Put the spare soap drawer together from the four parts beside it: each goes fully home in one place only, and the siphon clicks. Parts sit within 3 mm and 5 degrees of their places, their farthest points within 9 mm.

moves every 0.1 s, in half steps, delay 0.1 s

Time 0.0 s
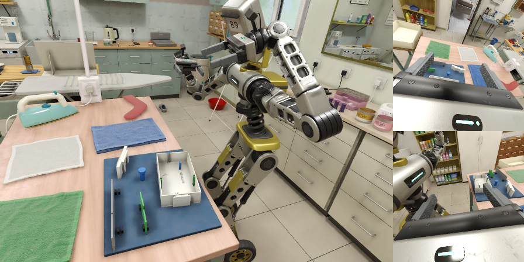C528 R500574537533518407407492465110e514624612 L509533426407534484480492598110e591565394

hold
B505500506
B518500519
B534501535
B544502544
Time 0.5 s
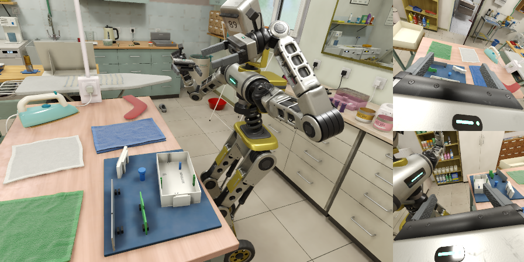C528 R496574533536518409408491462110e509624610 L509532423408534481477492597110e591565394

R495502496 L495502496 B543502543
B532501533
R504498501 B515500516
R504498504 L504498504
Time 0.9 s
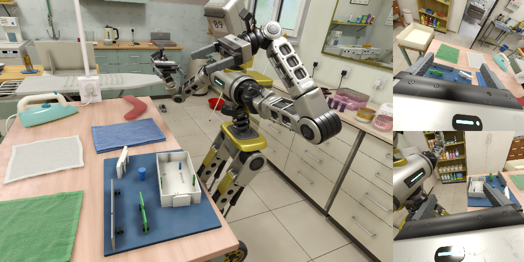C528 R478574519547518413413492451110e483624597 L504533412411535471466492594110e590565393

hold
hold
hold
hold
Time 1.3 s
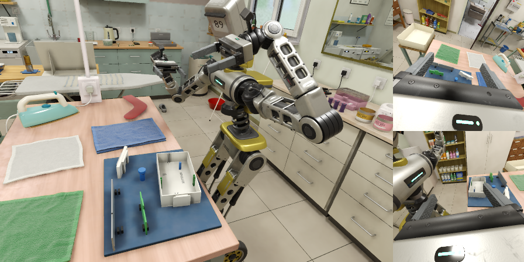C528 R479574520546518413413492452110e482624597 L505533412411534471466492594110e590565393

hold
hold
L497500492504498501500
L493502482510496501500
L487504468518494501500
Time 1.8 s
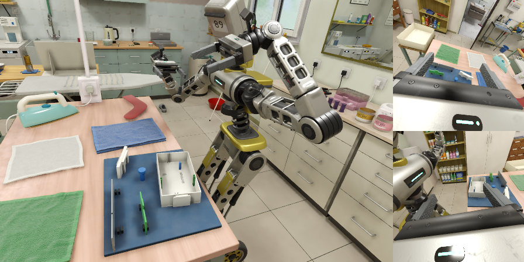C528 R479574520546518413413492452110e482624597 L504533412411534471466491594110e590565393

L478510454527492501500
L471518441534488503500
L463528430540484500500e463532489
Re501498501 L453540423545482497500e456530488
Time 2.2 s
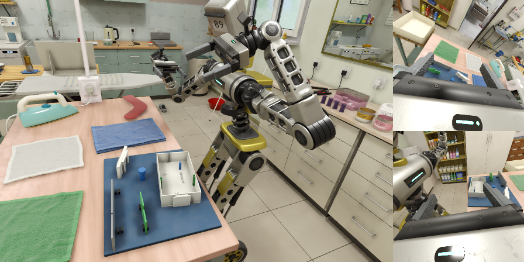C528 R479574520546518413413492452110e482624597 L500535402412539472460473588110e584570390

L443556419548478494500e445532485
L431576421549476490500e438536489
L423594427551474483500
L416610437548472477500
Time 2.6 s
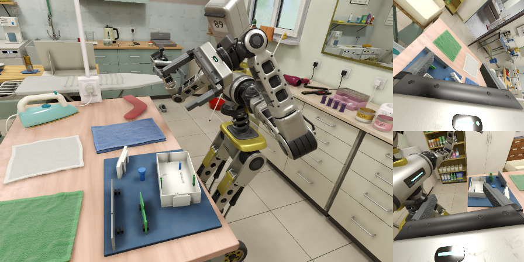C528 R479574520546518413413492452110e482624597 L488547385418552476447448566110e573577388

L412622453544470473500
L409634470538468467500e411520508
L414636485529468462500e408512514
L422632496521468459500e407510521
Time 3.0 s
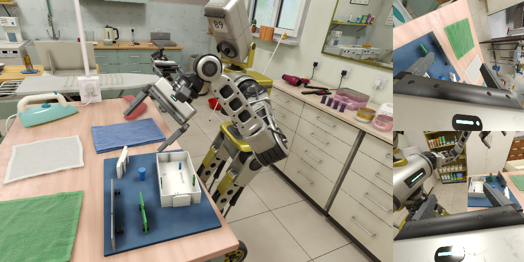C528 R479574520546518413413492452110e482624597 L469573375436575481424444534110e555583388

L432626506511468457500e406508528
L444612512500466458500e408502533
L456594513490466459500e414494536
L468572510483468463500e423490539
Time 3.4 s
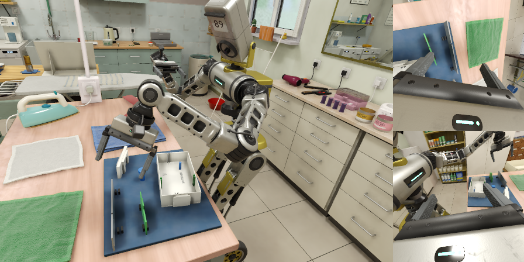C528 R479574520546518413413492452110e482624597 L454600375468592478405469508110e534584394

L476552507476470468500e432486540
L483534503471474472500e438482540
L487516499470476476500e442482542
L491502497470478482500e454486539
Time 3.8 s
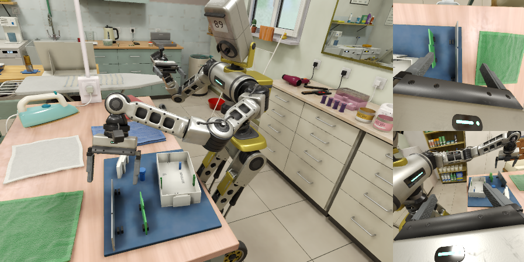C528 R479574520546518413413492452110e482623597 L449612377499591459401494489110e519581403

L494492497470480488500e462484533
L496486496473484490500
L496484496477488495500
L497488497484492496500
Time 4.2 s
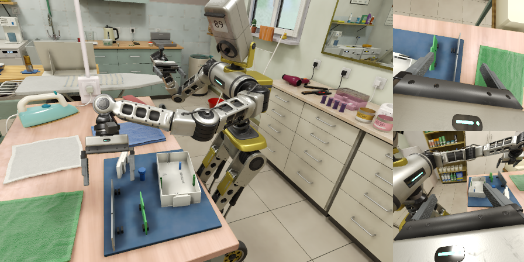C528 R479574520546518413413492452110e482623597 L447611376516579441403500474110e510578410

L499492499490496499500
L500496500
hold
hold
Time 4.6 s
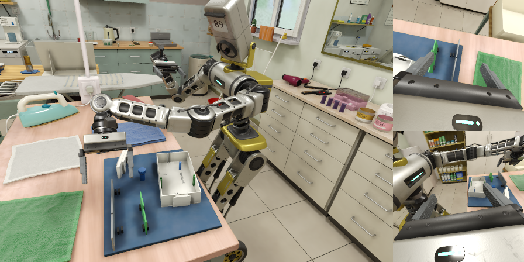C528 R479574520546518413413492452110e482624597 L447609376520574435404500471110e508577413

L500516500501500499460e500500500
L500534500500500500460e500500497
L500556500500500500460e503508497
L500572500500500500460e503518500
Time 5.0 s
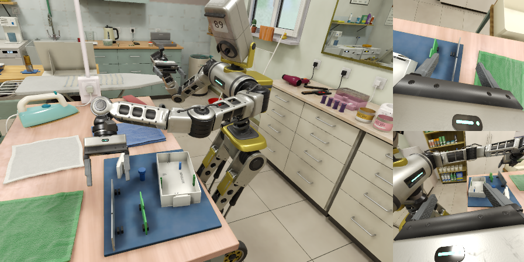C528 R479574520547518413413492452110e482624597 L447613376520574435404500471073e508577412

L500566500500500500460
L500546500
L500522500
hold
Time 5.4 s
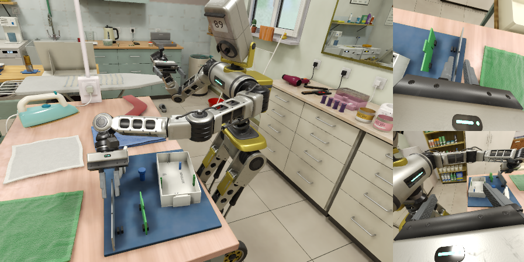C528 R479574520546518413413492452110e482624597 L447625376520574435404500471024e508581413

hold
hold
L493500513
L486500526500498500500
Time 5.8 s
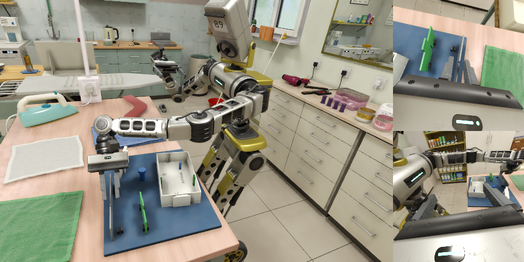C528 R479574520546518413413492452110e482624597 L447626376520574435404500471024e508582413

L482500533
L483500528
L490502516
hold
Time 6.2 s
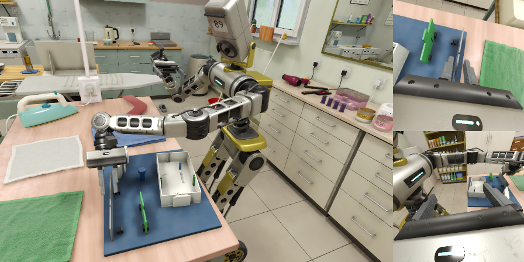C528 R479574520546518413413492452110e482624597 L443626382520574436405500470024e504582417

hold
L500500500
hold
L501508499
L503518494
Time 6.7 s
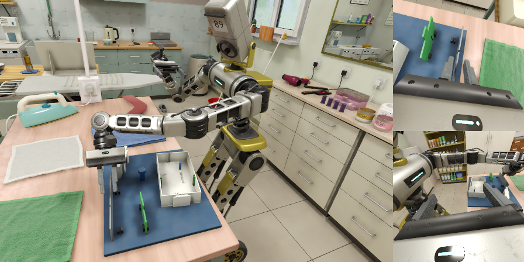C528 R479574520546518413413492452110e482624597 L443627382520574436405500470024e504582418

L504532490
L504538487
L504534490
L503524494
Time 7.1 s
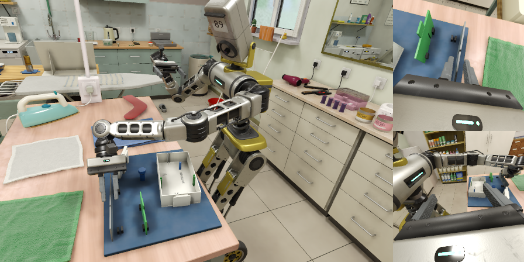C528 R479574520546518413413492452110e482624597 L444634380520574436405500470024e504585418

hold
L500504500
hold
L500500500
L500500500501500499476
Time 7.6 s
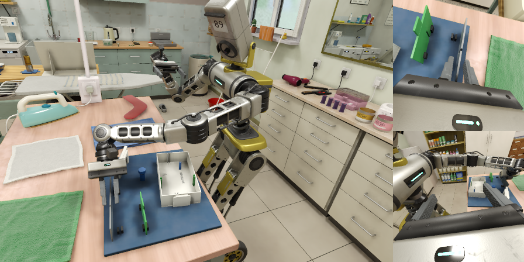C528 R479574520546518413413492452110e482624597 L444636380520574436405500470024e505586418

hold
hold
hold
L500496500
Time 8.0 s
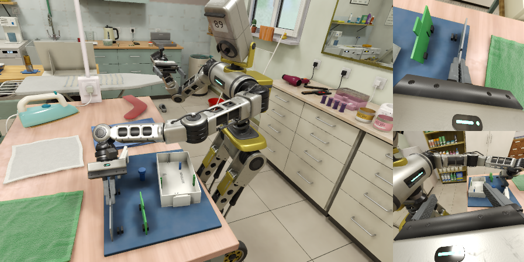C528 R479574520546518413413492452110e482624597 L444636380521574436405501470003e504586418

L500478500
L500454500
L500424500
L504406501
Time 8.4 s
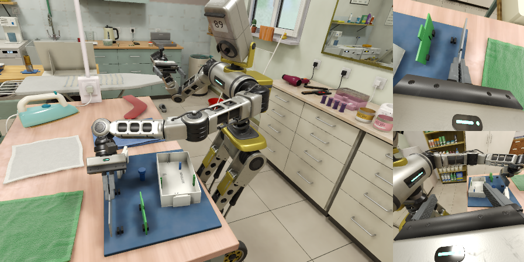C528 R479574520546518413413492452110e482624597 L444629380521574436405501470003e505584417

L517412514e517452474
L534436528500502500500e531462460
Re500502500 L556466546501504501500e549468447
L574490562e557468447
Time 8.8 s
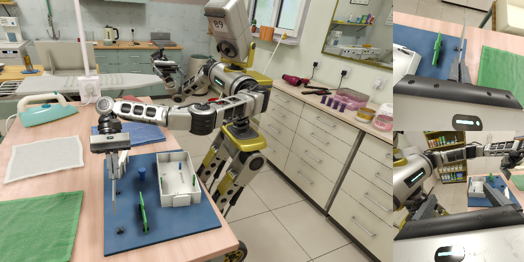C528 R479574520547518413413492452110e482624597 L449613384519574436404500471003e509575411

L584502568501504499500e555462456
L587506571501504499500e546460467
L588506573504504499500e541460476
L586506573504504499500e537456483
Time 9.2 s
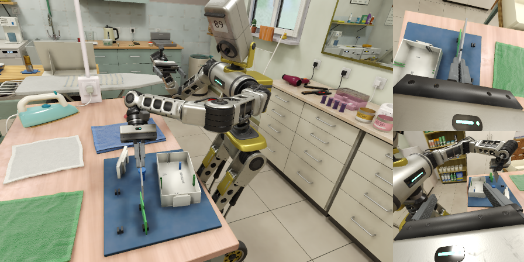C528 R479574520547518413413492452110e482624597 L467612399516574435403499475003e520567401

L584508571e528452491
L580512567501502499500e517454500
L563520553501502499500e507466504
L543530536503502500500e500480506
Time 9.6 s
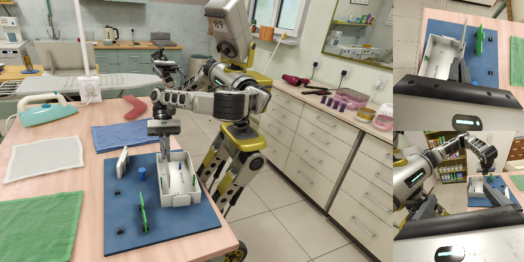C528 R479574520547518413413492452110e482624597 L484614413514575436402500478003e526557399

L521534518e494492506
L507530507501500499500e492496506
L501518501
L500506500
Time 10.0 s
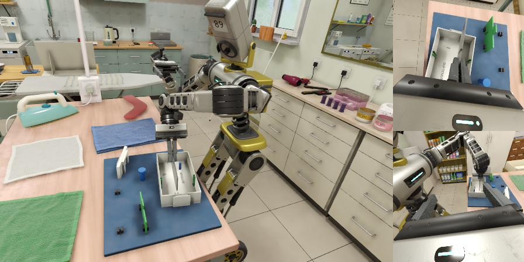C528 R479574520546518413413492452110e482624597 L488621416514576436402501479003e526555401

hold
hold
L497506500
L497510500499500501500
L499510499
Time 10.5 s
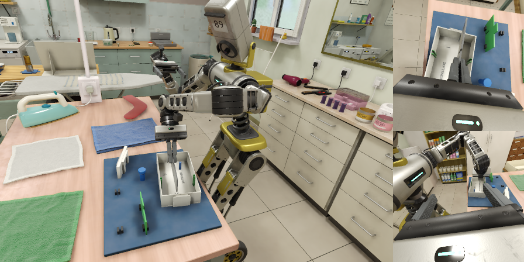C528 R479574520546518413413492452110e482624597 L488622416514576436402501479003e525555401

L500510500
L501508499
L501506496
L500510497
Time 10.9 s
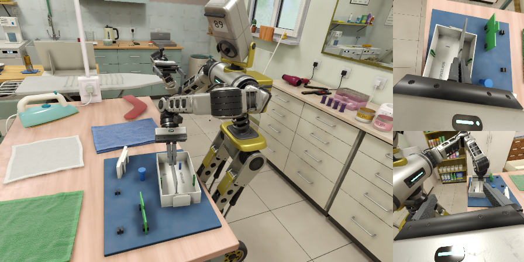C528 R479574520546518413413492452110e482624597 L488623416514576436402500479003e525556401

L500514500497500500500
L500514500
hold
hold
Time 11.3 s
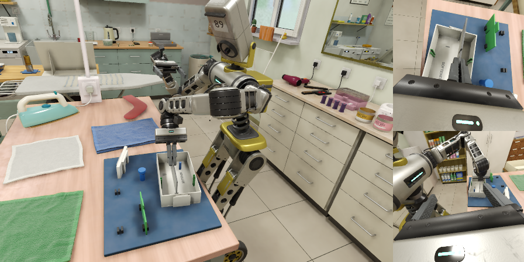C528 R479574520546518413413492452110e482624597 L488624416514574434402499479003e524556401

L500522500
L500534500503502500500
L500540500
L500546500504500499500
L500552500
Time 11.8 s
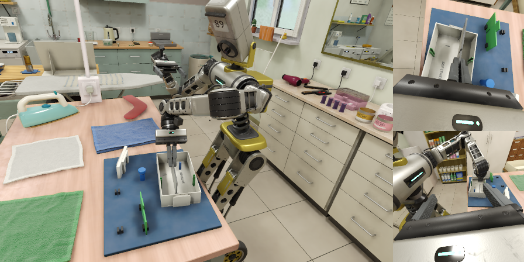C528 R479574520546518413413492452110e482624597 L488626416513574434402499479003e523558401

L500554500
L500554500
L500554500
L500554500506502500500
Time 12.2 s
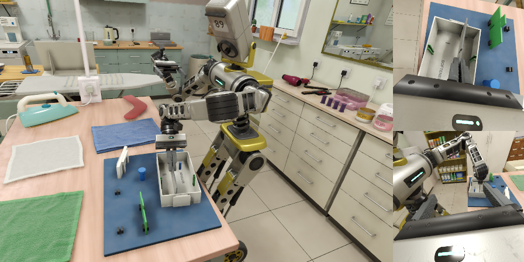C528 R479574520546518413413492452110e482624597 L488631416514574434402499479003e522561402

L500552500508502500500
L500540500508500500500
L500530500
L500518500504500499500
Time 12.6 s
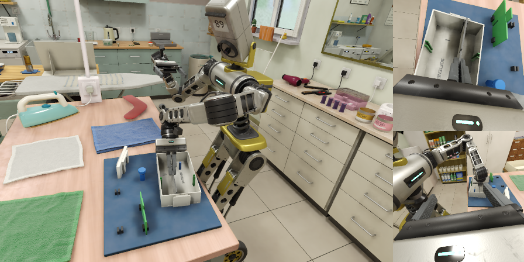C528 R480574521546518413413491452110e482624597 L488635416513575435402499479003e521563402

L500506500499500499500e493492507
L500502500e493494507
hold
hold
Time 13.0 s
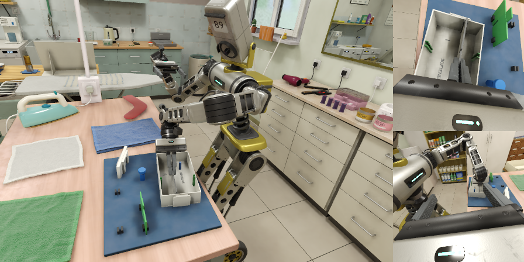C528 R479574520546518413413492452110e482624597 L488635417513575435402499479003e521561402

hold
L500502500499500499521
hold
hold
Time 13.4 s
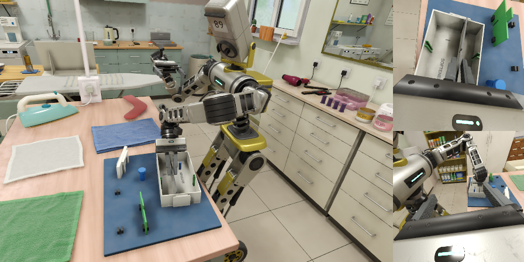C528 R479574520546518413413492452110e482624597 L488635417514575435402500479023e521561402

hold
L500498500
L499486499
L499470499
L497448494
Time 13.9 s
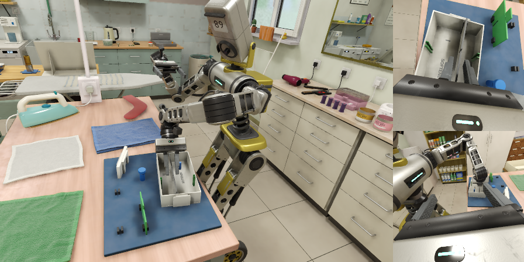C528 R479574520546518413413492452110e482624597 L488634416514574435402500479024e521561402

L493434485
L483444461504496501500
L470466437509494503500
L461486417511494503500
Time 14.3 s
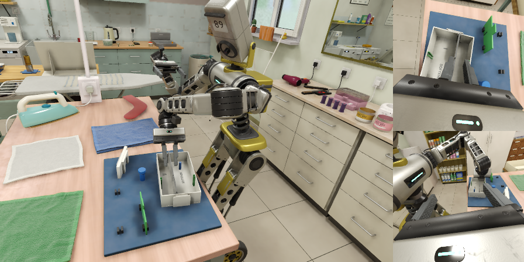C528 R479574520546518413413492452110e482624597 L486622412514575436402500478024e526556400

L457498410511492503500
L454502407511492503500
L454502407511492503500e503506497
L458504414510494504500e496504501
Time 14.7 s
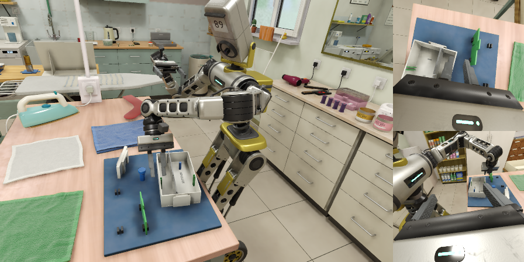C528 R479574520546518413413492452110e482624597 L477620394516581444404500472024e531557397

L463508427509494503500
L475512451506496503500
L486512475
L496506490
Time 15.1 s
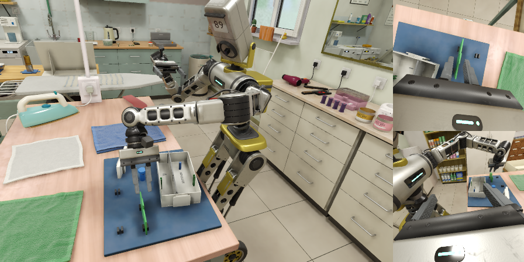C528 R479574520546518413413492452110e482624597 L469621378518585450405501468024e530559397

hold
L500502500500500500500
hold
hold
L500508500
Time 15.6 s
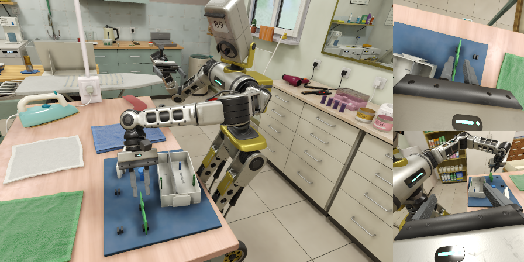C528 R479574520546518413413492452110e482624597 L469622377517585450405500468024e529559397

L500520497
L503534494
L504542493501500501500
L504538493
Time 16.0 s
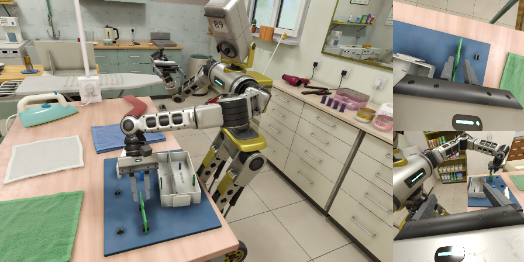C528 R479574520546518413413492452110e482624597 L469627376517585450405500468024e529561397

L503526494
L500512497
hold
hold
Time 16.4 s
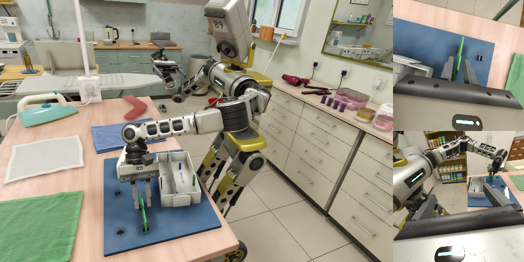C528 R479574520546518413413492452110e482624597 L469632375517585451405500468024e529564397

hold
L500500500500500500476
hold
hold
hold
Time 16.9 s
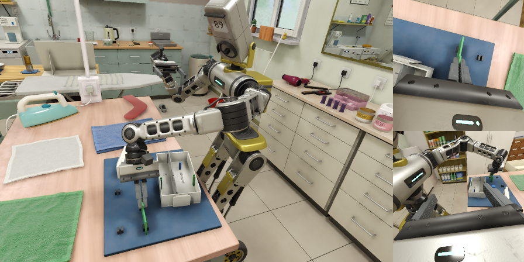C528 R479574520546518413413492452110e482624597 L469632375517585451405500468003e529564397

L500492500
L500478500
L500452500
L500424500
L501410501500502500500
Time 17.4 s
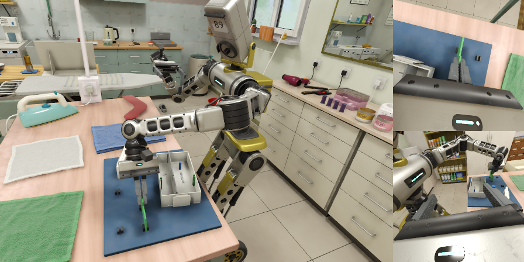C528 R479574520547518413413492452110e482624597 L469627375517585451405500468003e530562396

L504414507500506500500
L509438511500516500500e523468497
L511468517501526499500
L514488522501534499500
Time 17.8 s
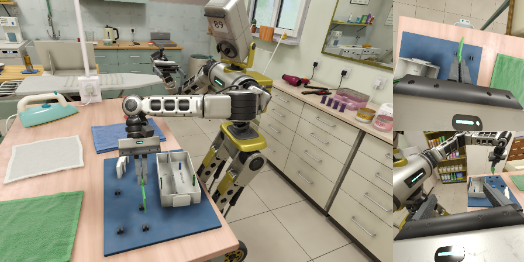C528 R479574520547518413413492452110e482624597 L470610376513586450404499473003e534555396

L516498524500538500500
L516500527500538500500
L516502527500538500500
L516502527501538499500
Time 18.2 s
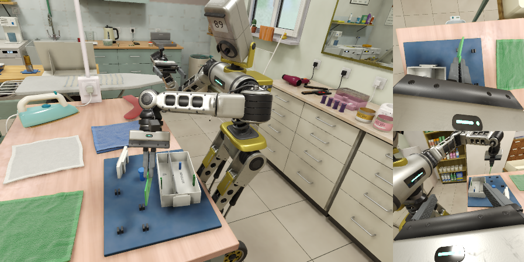C528 R479574520547518413413492452110e482624597 L473608382500586448400500500003e543554393

L517504528501540499500
L517502528500538500500
L517502528501538501500
L517502528503538500500
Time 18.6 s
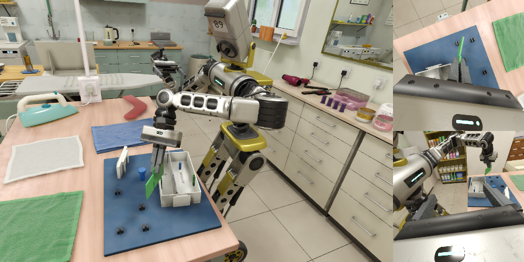C528 R479574520547518413413492452110e482624597 L477609388485586451404500529003e553557390

L516502530501540499500
L516502530501538499500
L519502530500538500500
L519502530500538500500
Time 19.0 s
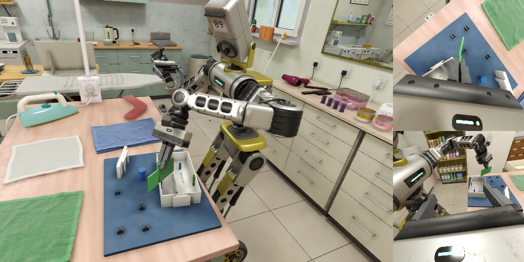C528 R479574520547518413413492452110e482624597 L481609394472586458417500555003e562561388

L519502530501538499500
L517502531501538499500
L517500531500540500500
L517500531500540500500
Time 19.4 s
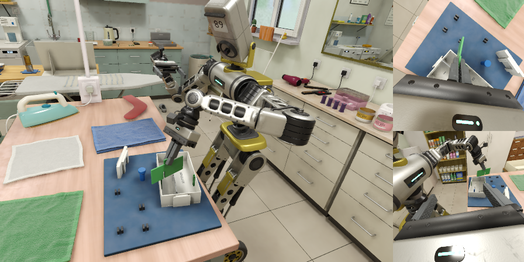C528 R479574520547518413413492452110e482624597 L485610400462586468436500577003e571566388

L520502531501538499500
L520504531501538499500
L519504530500538500500
L517510525500532500500
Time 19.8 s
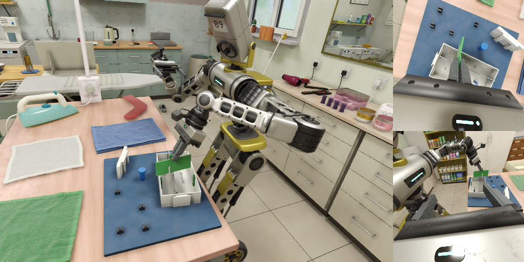C528 R479574520547518413413492452110e482624597 L489610407454587480461500592003e580571389

L513522518501522499500
L506526511501514499500
L503524506
L501516501
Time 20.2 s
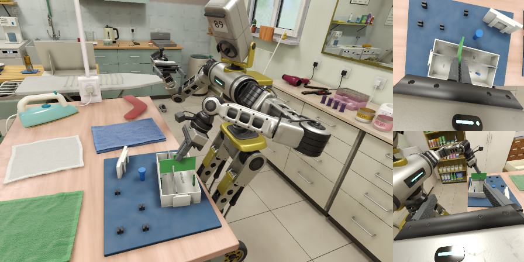C528 R479574520546518413413492452110e482624597 L491614411452587490479500598003e585575390

L500508500
hold
hold
hold
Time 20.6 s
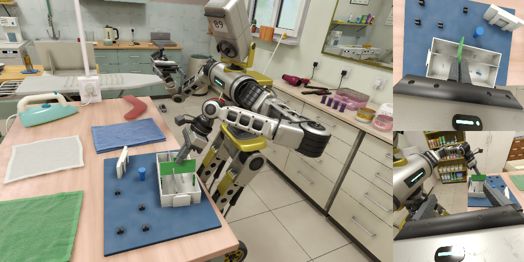C528 R479574520546518413413492452110e482624597 L492616412452587490479500598003e585575391

L501504499
L501508499
L500512500
L500512500
L500512500
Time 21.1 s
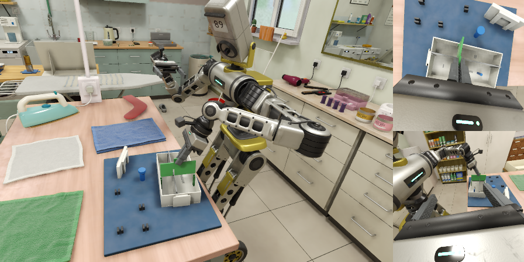C528 R479574520546518413413492452110e482624597 L492618411452587490479500598003e585576391

L500510500501500499500
L497508500
L496504499
L499508499500500503500
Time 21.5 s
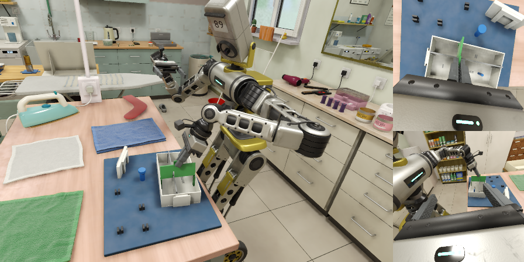C528 R479574520546518413413492452110e482624597 L491620411452587490479499598003e585575390

L500512500499500504500
L501510501499500504500
hold
hold
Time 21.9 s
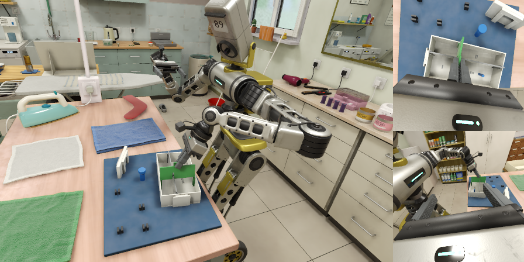C528 R479574520546518413413492452110e482624597 L492621411450586490479499598003e586576391

hold
L501514499500500500500
L503524500
L503530500
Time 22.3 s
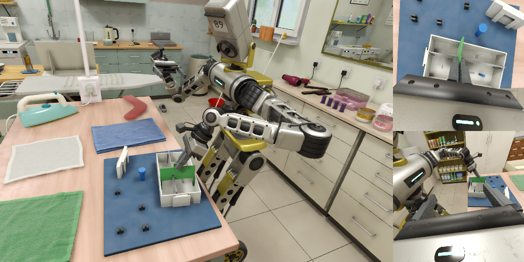C528 R479574520546518413413492452110e482624597 L492623412450586490479499598003e587576391

L501532499500500500500
L501532499
L501530499
L500530500500500497500
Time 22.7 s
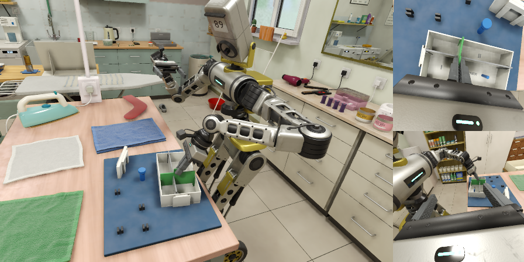C528 R479574520546518413413492452110e482624597 L492629412449585490479499598003e587577391

L500528500
L501514499
L501504499501500499500
L501502499
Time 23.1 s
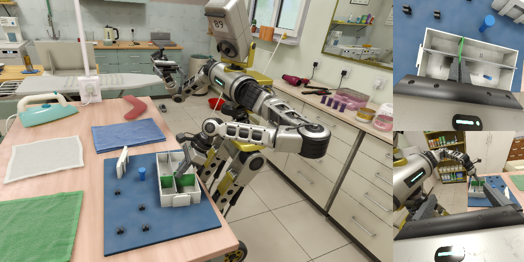C528 R479574520546518413413492452110e482624597 L492631412449585490479500598003e586577391

hold
hold
L501502499499500499540
L501502499499500499540
L500502500500500500534
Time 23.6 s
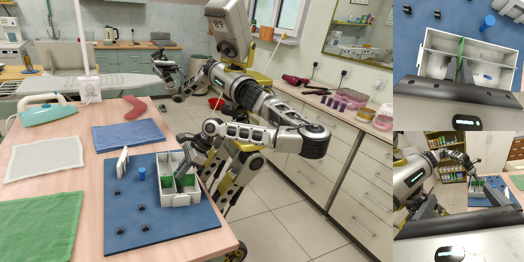C528 R479574520546518413413492452110e482624597 L492631411449586490479500598027e587577391

hold
L500492500
L500478500
L492464503
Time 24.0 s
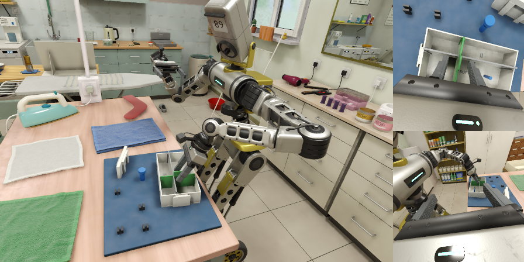C528 R479574520546518413413492452110e482624597 L492630411449586490479499598046e587577391

L476452507499504501500
L451458513499508504500
L422476519499512507500
L405494525500514508500
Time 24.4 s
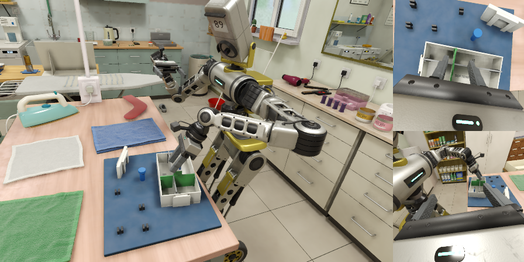C528 R479574520546518413413492452110e482624597 L484622413447584491483500599046e582574390

L398502526499516510500
L410508523499516510500e414474499
L428518519499512507500e429480504
L453524513500508506500
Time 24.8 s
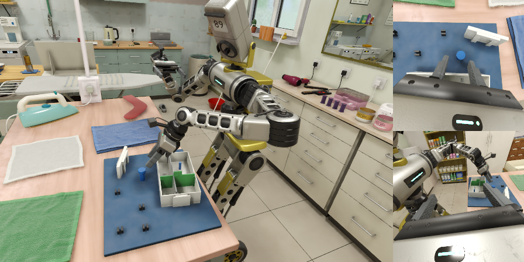C528 R479574520546518413413492452110e482624597 L464623419441581497495500600046e562567388

L477524506
L494516500
hold
hold
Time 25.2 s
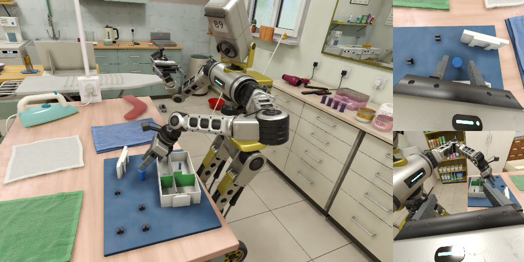C528 R479574520546518413413492452110e482624597 L460627420440580498497500600046e555567388

hold
L497508500
L494518500
L493532501
L492542500
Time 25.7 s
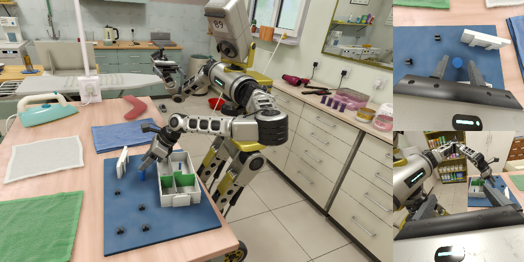C528 R479574520546518413413492452110e482624597 L459629420440580498497500600046e554567388

L492536500
L494524500
L497512500
hold
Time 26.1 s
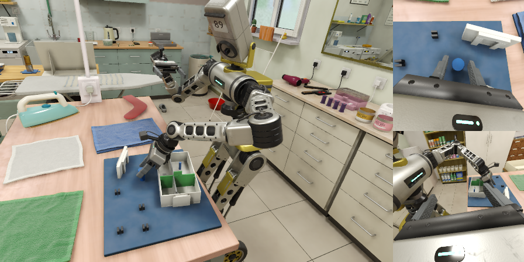C528 R479574520546518413413492452110e482624597 L458636420440580498497500600046e551569389

hold
hold
L500500500499500501460
L500500500499500501460
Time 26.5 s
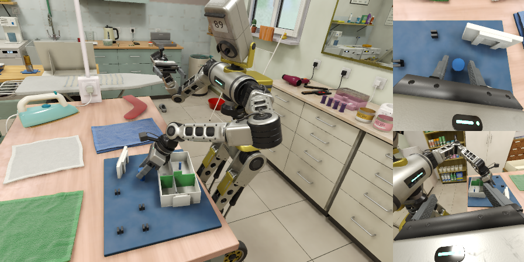C528 R479574520546518413413492452110e482624597 L457636420440580498497500600045e551569389

L500500500500500500469
hold
L500492500
L500480500
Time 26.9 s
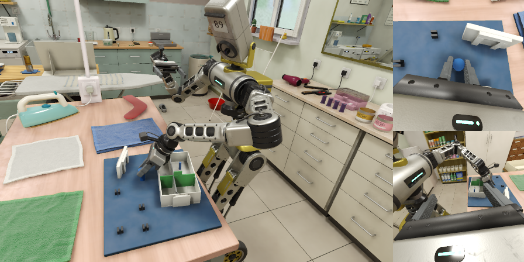C528 R479574520546518413413492452110e482624597 L457636420440580498497500600026e551570389

L500454500
L500426500e513470501
L504414501500502500500e520472500
L511416506499506499500e523478500
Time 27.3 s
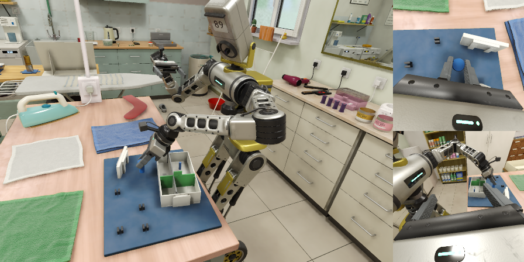C528 R479574520547518413413492452110e482624597 L458624420439579498497500600026e553566388

L521436513499514499500
L537464522500524500500
L548488528500532500500
L555498532500536500500
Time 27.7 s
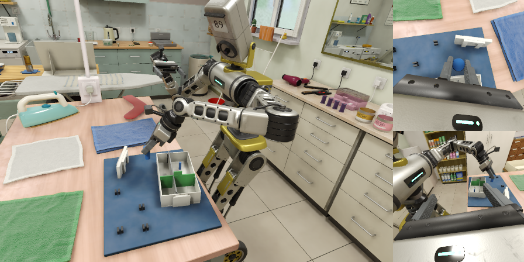C528 R479574520547518413413492452110e482624597 L464613423440580506510501599026e560564388

L557502533501538499500
L560504533501538499500
L561506532500538500500
L561504532500538500500
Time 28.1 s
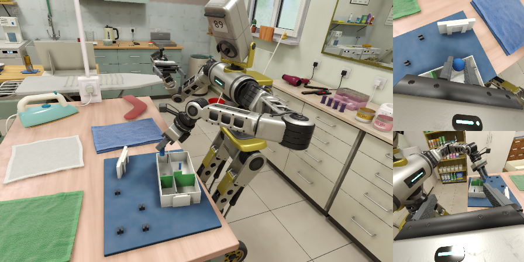C528 R479574520547518413413492452110e482624597 L476613430444580522537500593026e571569388

L558506532500538500500
L555508532500536500500
L545516525500528500500
L530528515500518500500
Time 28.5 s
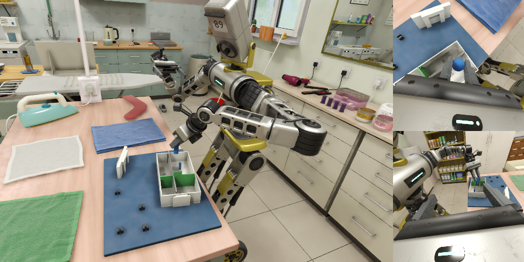C528 R479574520547518413413492452110e482624597 L489615437451580536560501580026e581573389

L516532507501510499500
L506526503
L501516501
L500506500
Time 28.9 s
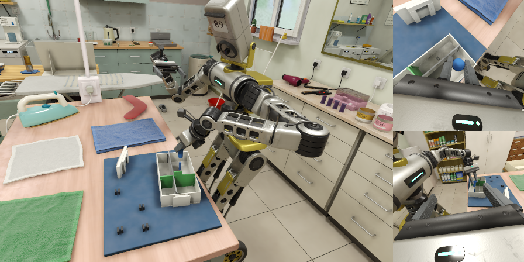C528 R479574520546518413413492452110e482624597 L492621439454580540565500576026e584575390

L500502500
hold
hold
L500512500
L500524500499502499500
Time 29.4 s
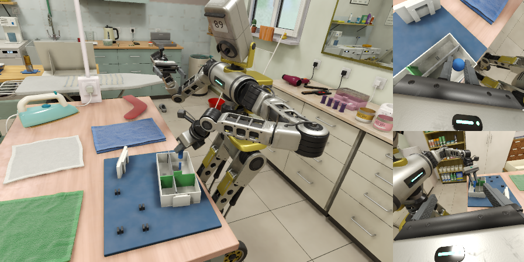C528 R479574520546518413413492452110e482624597 L492621439454580539565500576026e584575390

L500526500
L499520501
L500514500
L499510499
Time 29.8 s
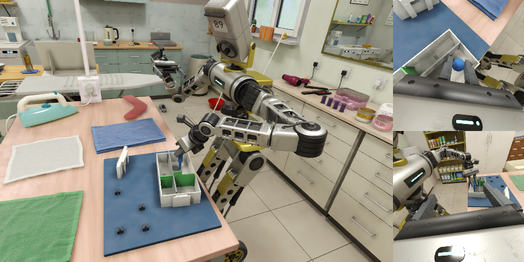C528 R479574520546518413413492452110e482624597 L492626439455580539566500575026e583575390

L499510499
L500510500
hold
L500502500
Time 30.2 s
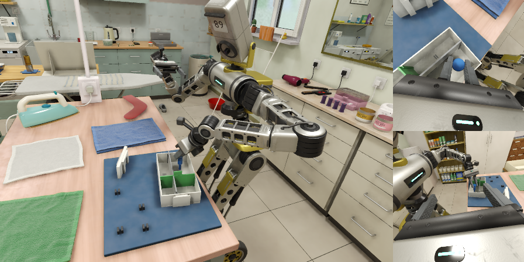C528 R479574520546518413413492452110e482624597 L492628439455580539566500575026e583575390

hold
hold
L500512500
L500526500
L500530500
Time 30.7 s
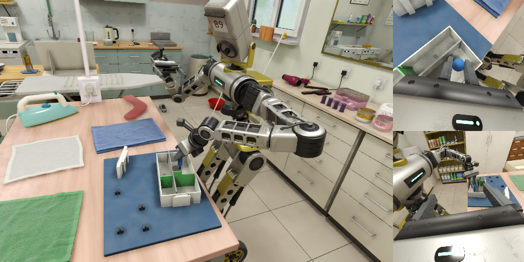C528 R479574520546518413413492452110e482624597 L492630439455580539566500575026e582575390

L500526500
L501526499499500499500
L501526499496500496500
L503532497494500494500
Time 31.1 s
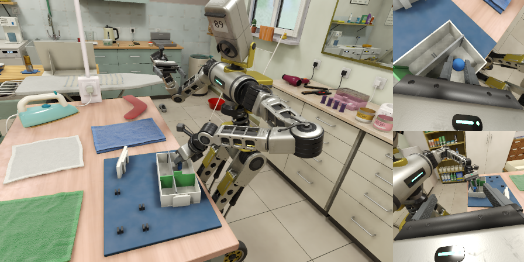C528 R479574520546518413413492452110e482624597 L492635439455580539566501575026e581575389

L503540497494500492500
L503540497
L503536497
L503526497500500494500
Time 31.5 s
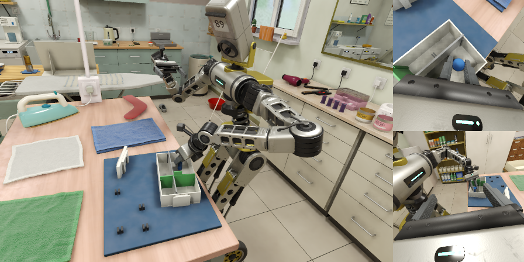C528 R480574520546518413413491452110e482624597 L492635439455581538566502575026e580575389

L501514499503500497500
L501502499501500499500
L500494500501500499500
L500492500
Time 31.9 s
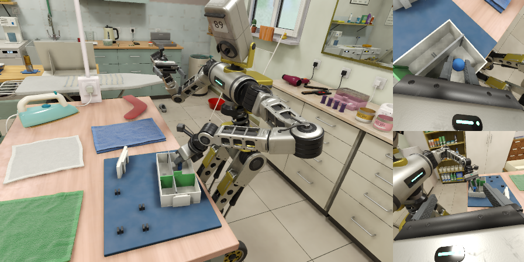C528 R479574520546518413413492452110e482624597 L492635439455580539566501575026e581575390

hold
hold
hold
L500502500
L500508500
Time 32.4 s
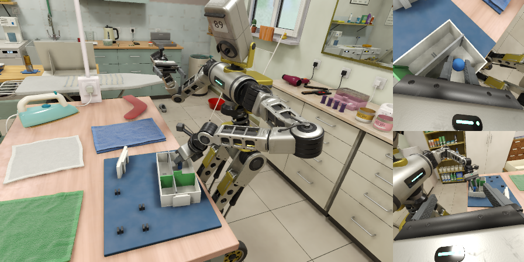C528 R479574520546518413413492452110e482624597 L492634439455580540566499575026e581575390

hold
hold
hold
hold
L501502499500500500514
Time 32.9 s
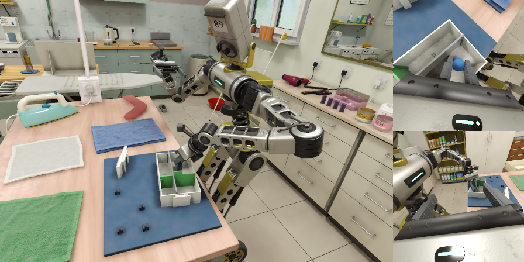C528 R479574520546518413413492452110e482624597 L492635439455580539566501575026e581575390

hold
hold
hold
L500492500
L500480500
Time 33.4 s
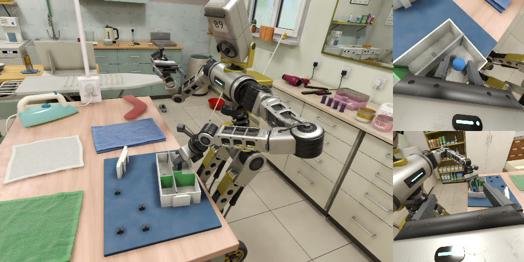C528 R479574520546518413413492452110e482624597 L492635439455580539566501575040e582575390

L497460500
L490438502501502499500
L473438499501510499500
L452458498501520501500
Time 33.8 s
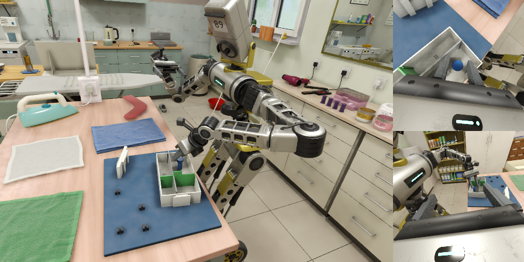C528 R479574520546518413413492452110e482624597 L491627439455580540566500575040e582575390

L432478498501528501500e415470489
L419494497501534501500e395468493
L414500497501538501500e391472500
L414504497501538501500
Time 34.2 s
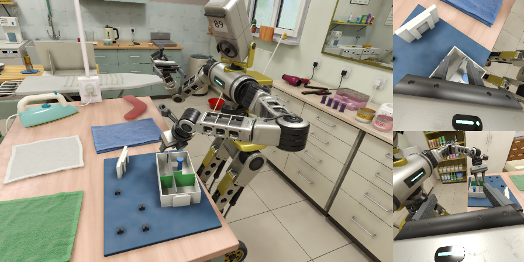C528 R479574520546518413413492452110e482623597 L478621438463579549580500560040e565569387

L412502495501536501500
L411502494503536503500
L411504494503536503500
L412504492501536501500
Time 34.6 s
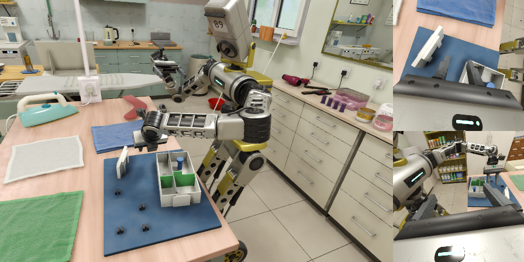C528 R479574520546518413413492452110e482624597 L459621437478578558593499536040e541568391

L419506494501534501500
L429510495501530501500
L449514495500520500500
L473514496499510501500
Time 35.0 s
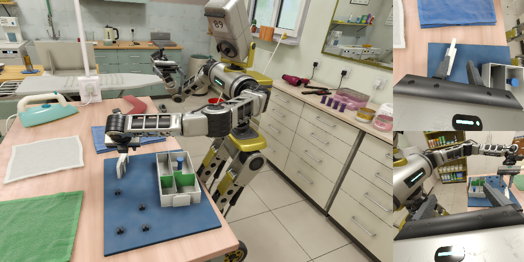C528 R479574520546518413413492452110e482624597 L442622437494577564599499510040e517572404

L490512496499504501500
hold
hold
hold
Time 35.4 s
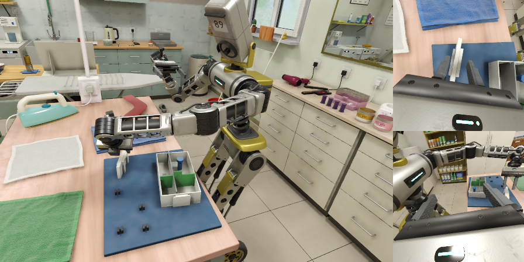C528 R479574520546518413413492452110e482624597 L438625436497577564600500505040e511574409

hold
L499512504
L499524510
L502530513
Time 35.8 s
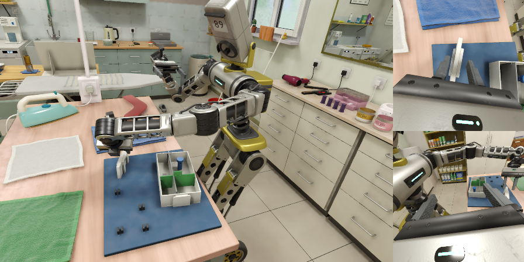C528 R479574520546518413413492452110e482624597 L438626437497577564600500505040e511574409

L500526511
L500514506
hold
L500500500
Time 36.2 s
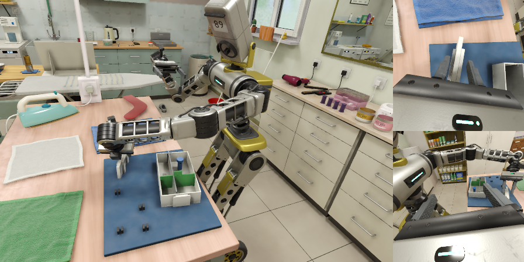C528 R479574520546518413413492452110e482624597 L438631439497577564600500505040e511577409

hold
L500500500500500500460
hold
hold
hold
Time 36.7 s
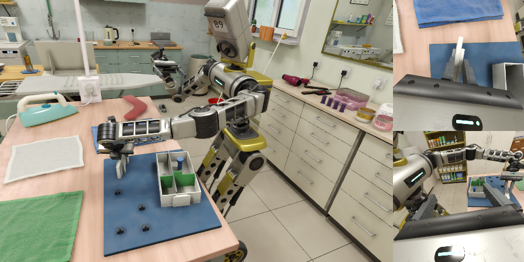C528 R479574520546518413413492452110e482624597 L438631439497577564600500505018e511577409

L500496500
L500478500
Re500500500 L500452500e506468494
L500424500
L501406499499498501500
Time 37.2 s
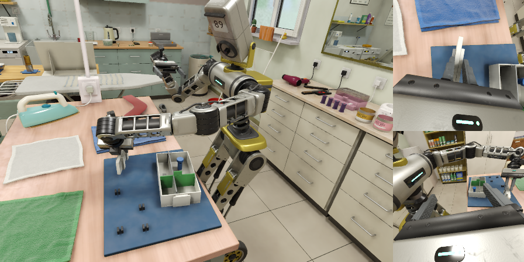C528 R479574520546518413413492452110e482624597 L438624439497577564600500505018e511574409

L510414493500492500500
L518434484500484500500
L528464474500474500500
L538488467501466501500
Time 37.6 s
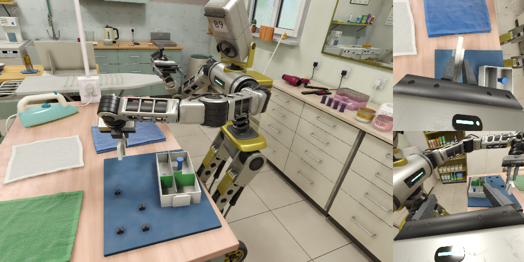C528 R479574520547518413413492452110e482624597 L441607436491577563599500514018e516565405

L544500464501462501500
L543500461500460500500
L543502461500460500500
L543502461501462499500
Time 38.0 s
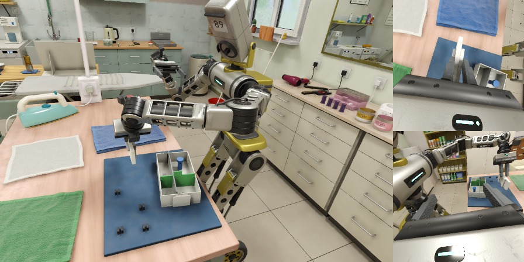C528 R479574520547518413413492452110e482624597 L450607428473577557591501542018e534564394

L543502461501462499500e583498478
L543500461500462500500e580498484
L545500460500462500500
L545502460500460500500
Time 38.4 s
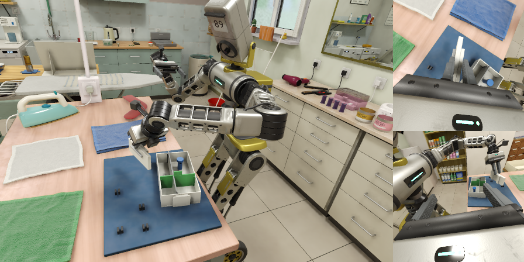C528 R479574520547518413413492452110e482624597 L459607420457577548575501566018e552564389

L545502460500460500500
L545502460499462499500
L546502459499462499500
L546502459500460500500
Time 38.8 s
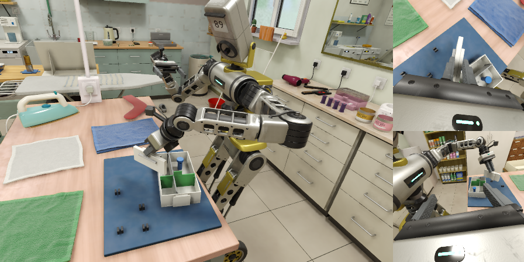C528 R479574520547518413413492452110e482624597 L469608411445577533553501585018e569568388

L546500459500460500500
L546500459500462500500
L546502459500462500500
L548502457500460500500
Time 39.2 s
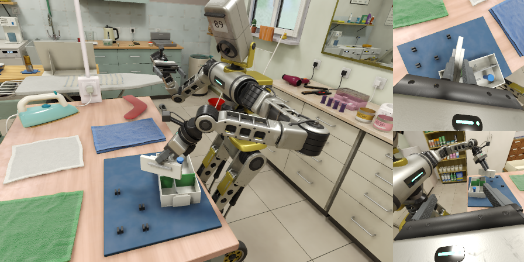C528 R479574520547518413413492452110e482624597 L479608402438577515525501597018e583574390

L549502459501460499500
L549502459501462499500e544530521
L548504460499462499500e541528521
L545508463499464499500e538526521
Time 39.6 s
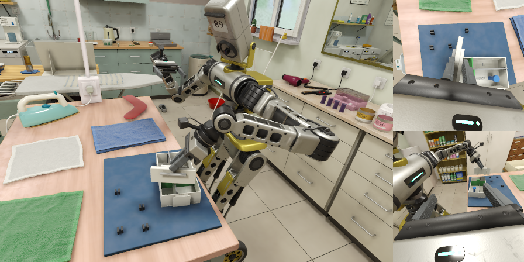C528 R479574520547518413413492452110e482624597 L490608393436577497496501600018e594580394

L532520473500474500500
L520532483500484500500
L510536493
L504530499
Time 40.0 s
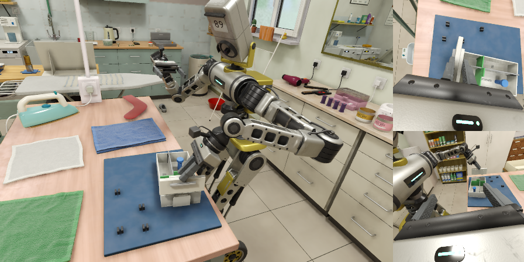C528 R479574520546518413413492452110e482624597 L496613388438577486479501598018e601584398

L500516500500500500500
L500506500
hold
hold
L500502500499500501500
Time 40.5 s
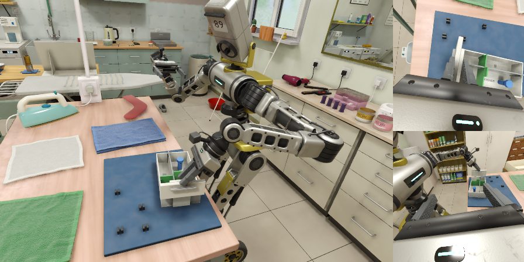C528 R479574520546518413413492452110e482624597 L496617388438577486479501598018e602584399

L499506499
L500508500
L500508500501500501500
L500506503
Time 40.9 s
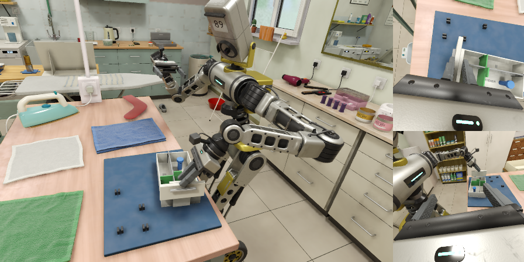C528 R479574520546518413413492452110e482624597 L496618388438577485479502598018e602584399

L499504504
L499504504
L499504501
L501502501
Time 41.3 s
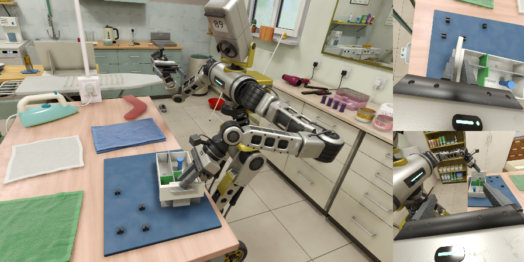C528 R479574520546518413413492452110e482624597 L496619388437576485479501598018e602584399

L504502501
hold
L504504501
L501510501
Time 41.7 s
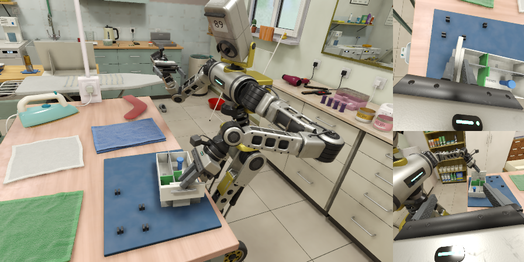C528 R479574520546518413413492452110e482624597 L496619388437576485479501598018e603585399

L500516500
L500512500
L500508500
hold
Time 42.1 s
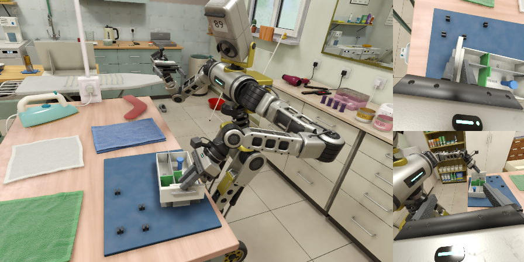C528 R479574520546518413413492452110e482624597 L496621388436576485479501598018e603585400

hold
L500516500
L499528499501500496500
L499534499e493500496
L500536500e499502499
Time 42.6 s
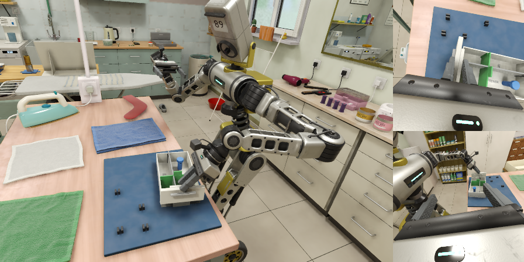C528 R479574520546518413413492452110e482624597 L496623388437576485479501598018e603584399

L500536500e500504500
L500536500
L500534500501500496500
L500532500501500493500
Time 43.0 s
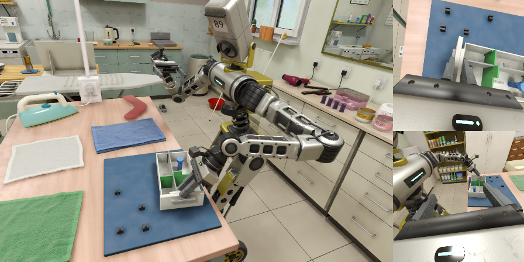C528 R479574520546518413413492452110e482624597 L496629388437577485479501598018e603585399

L501526499
L501524499
L501514499503500497500
L501502499500500500500
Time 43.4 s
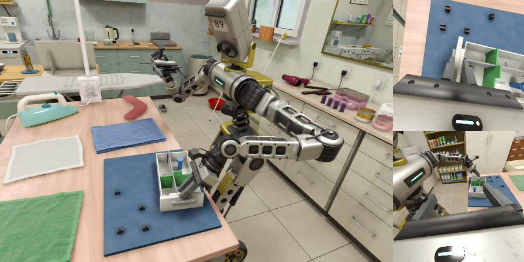C528 R479574520546518413413492452110e482624597 L496630388438577485479502598018e602584399

L501500499500500500500
hold
L500500500
hold
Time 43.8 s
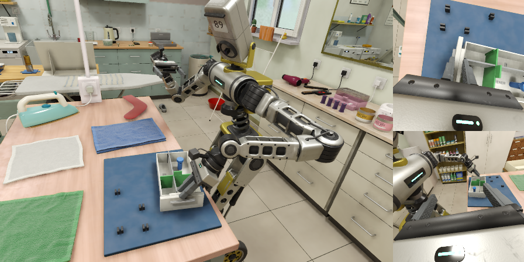C528 R479574520546518413413492452110e482624597 L496630388438577485479501598018e602585399

L500500500500500500523
hold
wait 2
L500498500
L500488500
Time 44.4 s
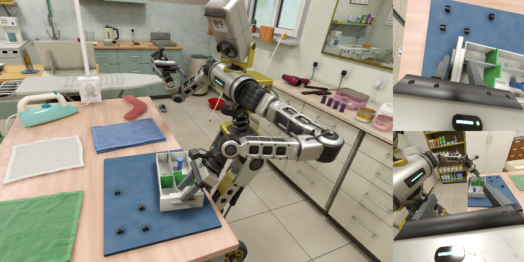C528 R479574520546518413413492452110e482624597 L496630388438577485479501598041e603584399

L500474500
L504450501
L513430504e510508507
L523424505e514518511
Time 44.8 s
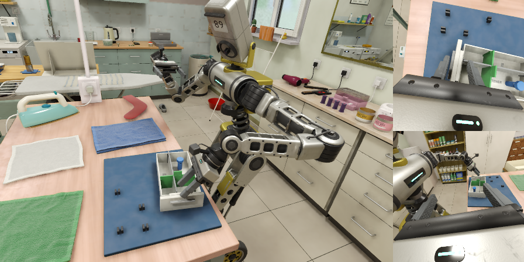C528 R479574520546518413413492452110e482624597 L497624388438577485479501598041e603584400

L530428507
L527448504
L518468504
L509486503
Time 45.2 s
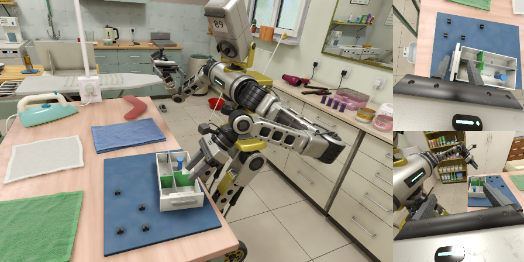C528 R479574520547518413413492452110e482624597 L502610389438577485479501598041e606587402

hold
hold
hold
hold
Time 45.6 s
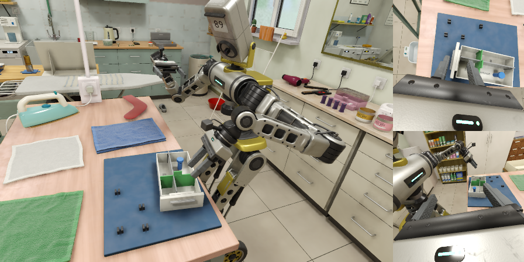C528 R479574520546518413413492452110e482624597 L503608390438577485479501598041e606588402

hold
hold
hold
hold
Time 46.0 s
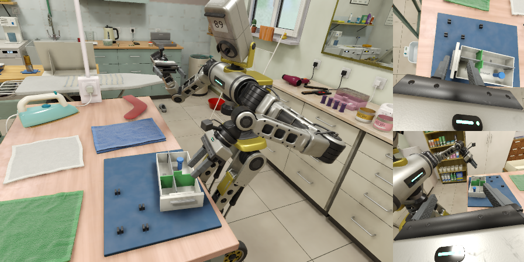C528 R479574520546518413413492452110e482624597 L503608390438577485479501598041e606588402

hold
hold
hold
hold
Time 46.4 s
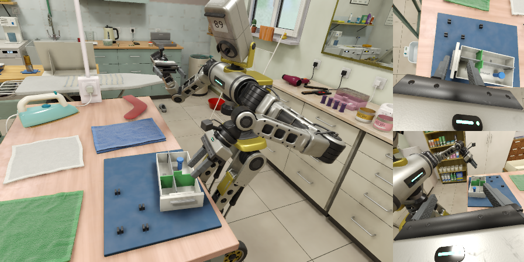C528 R479574520546518413413492452110e482624597 L503608390438577485479501598041e606588402

done
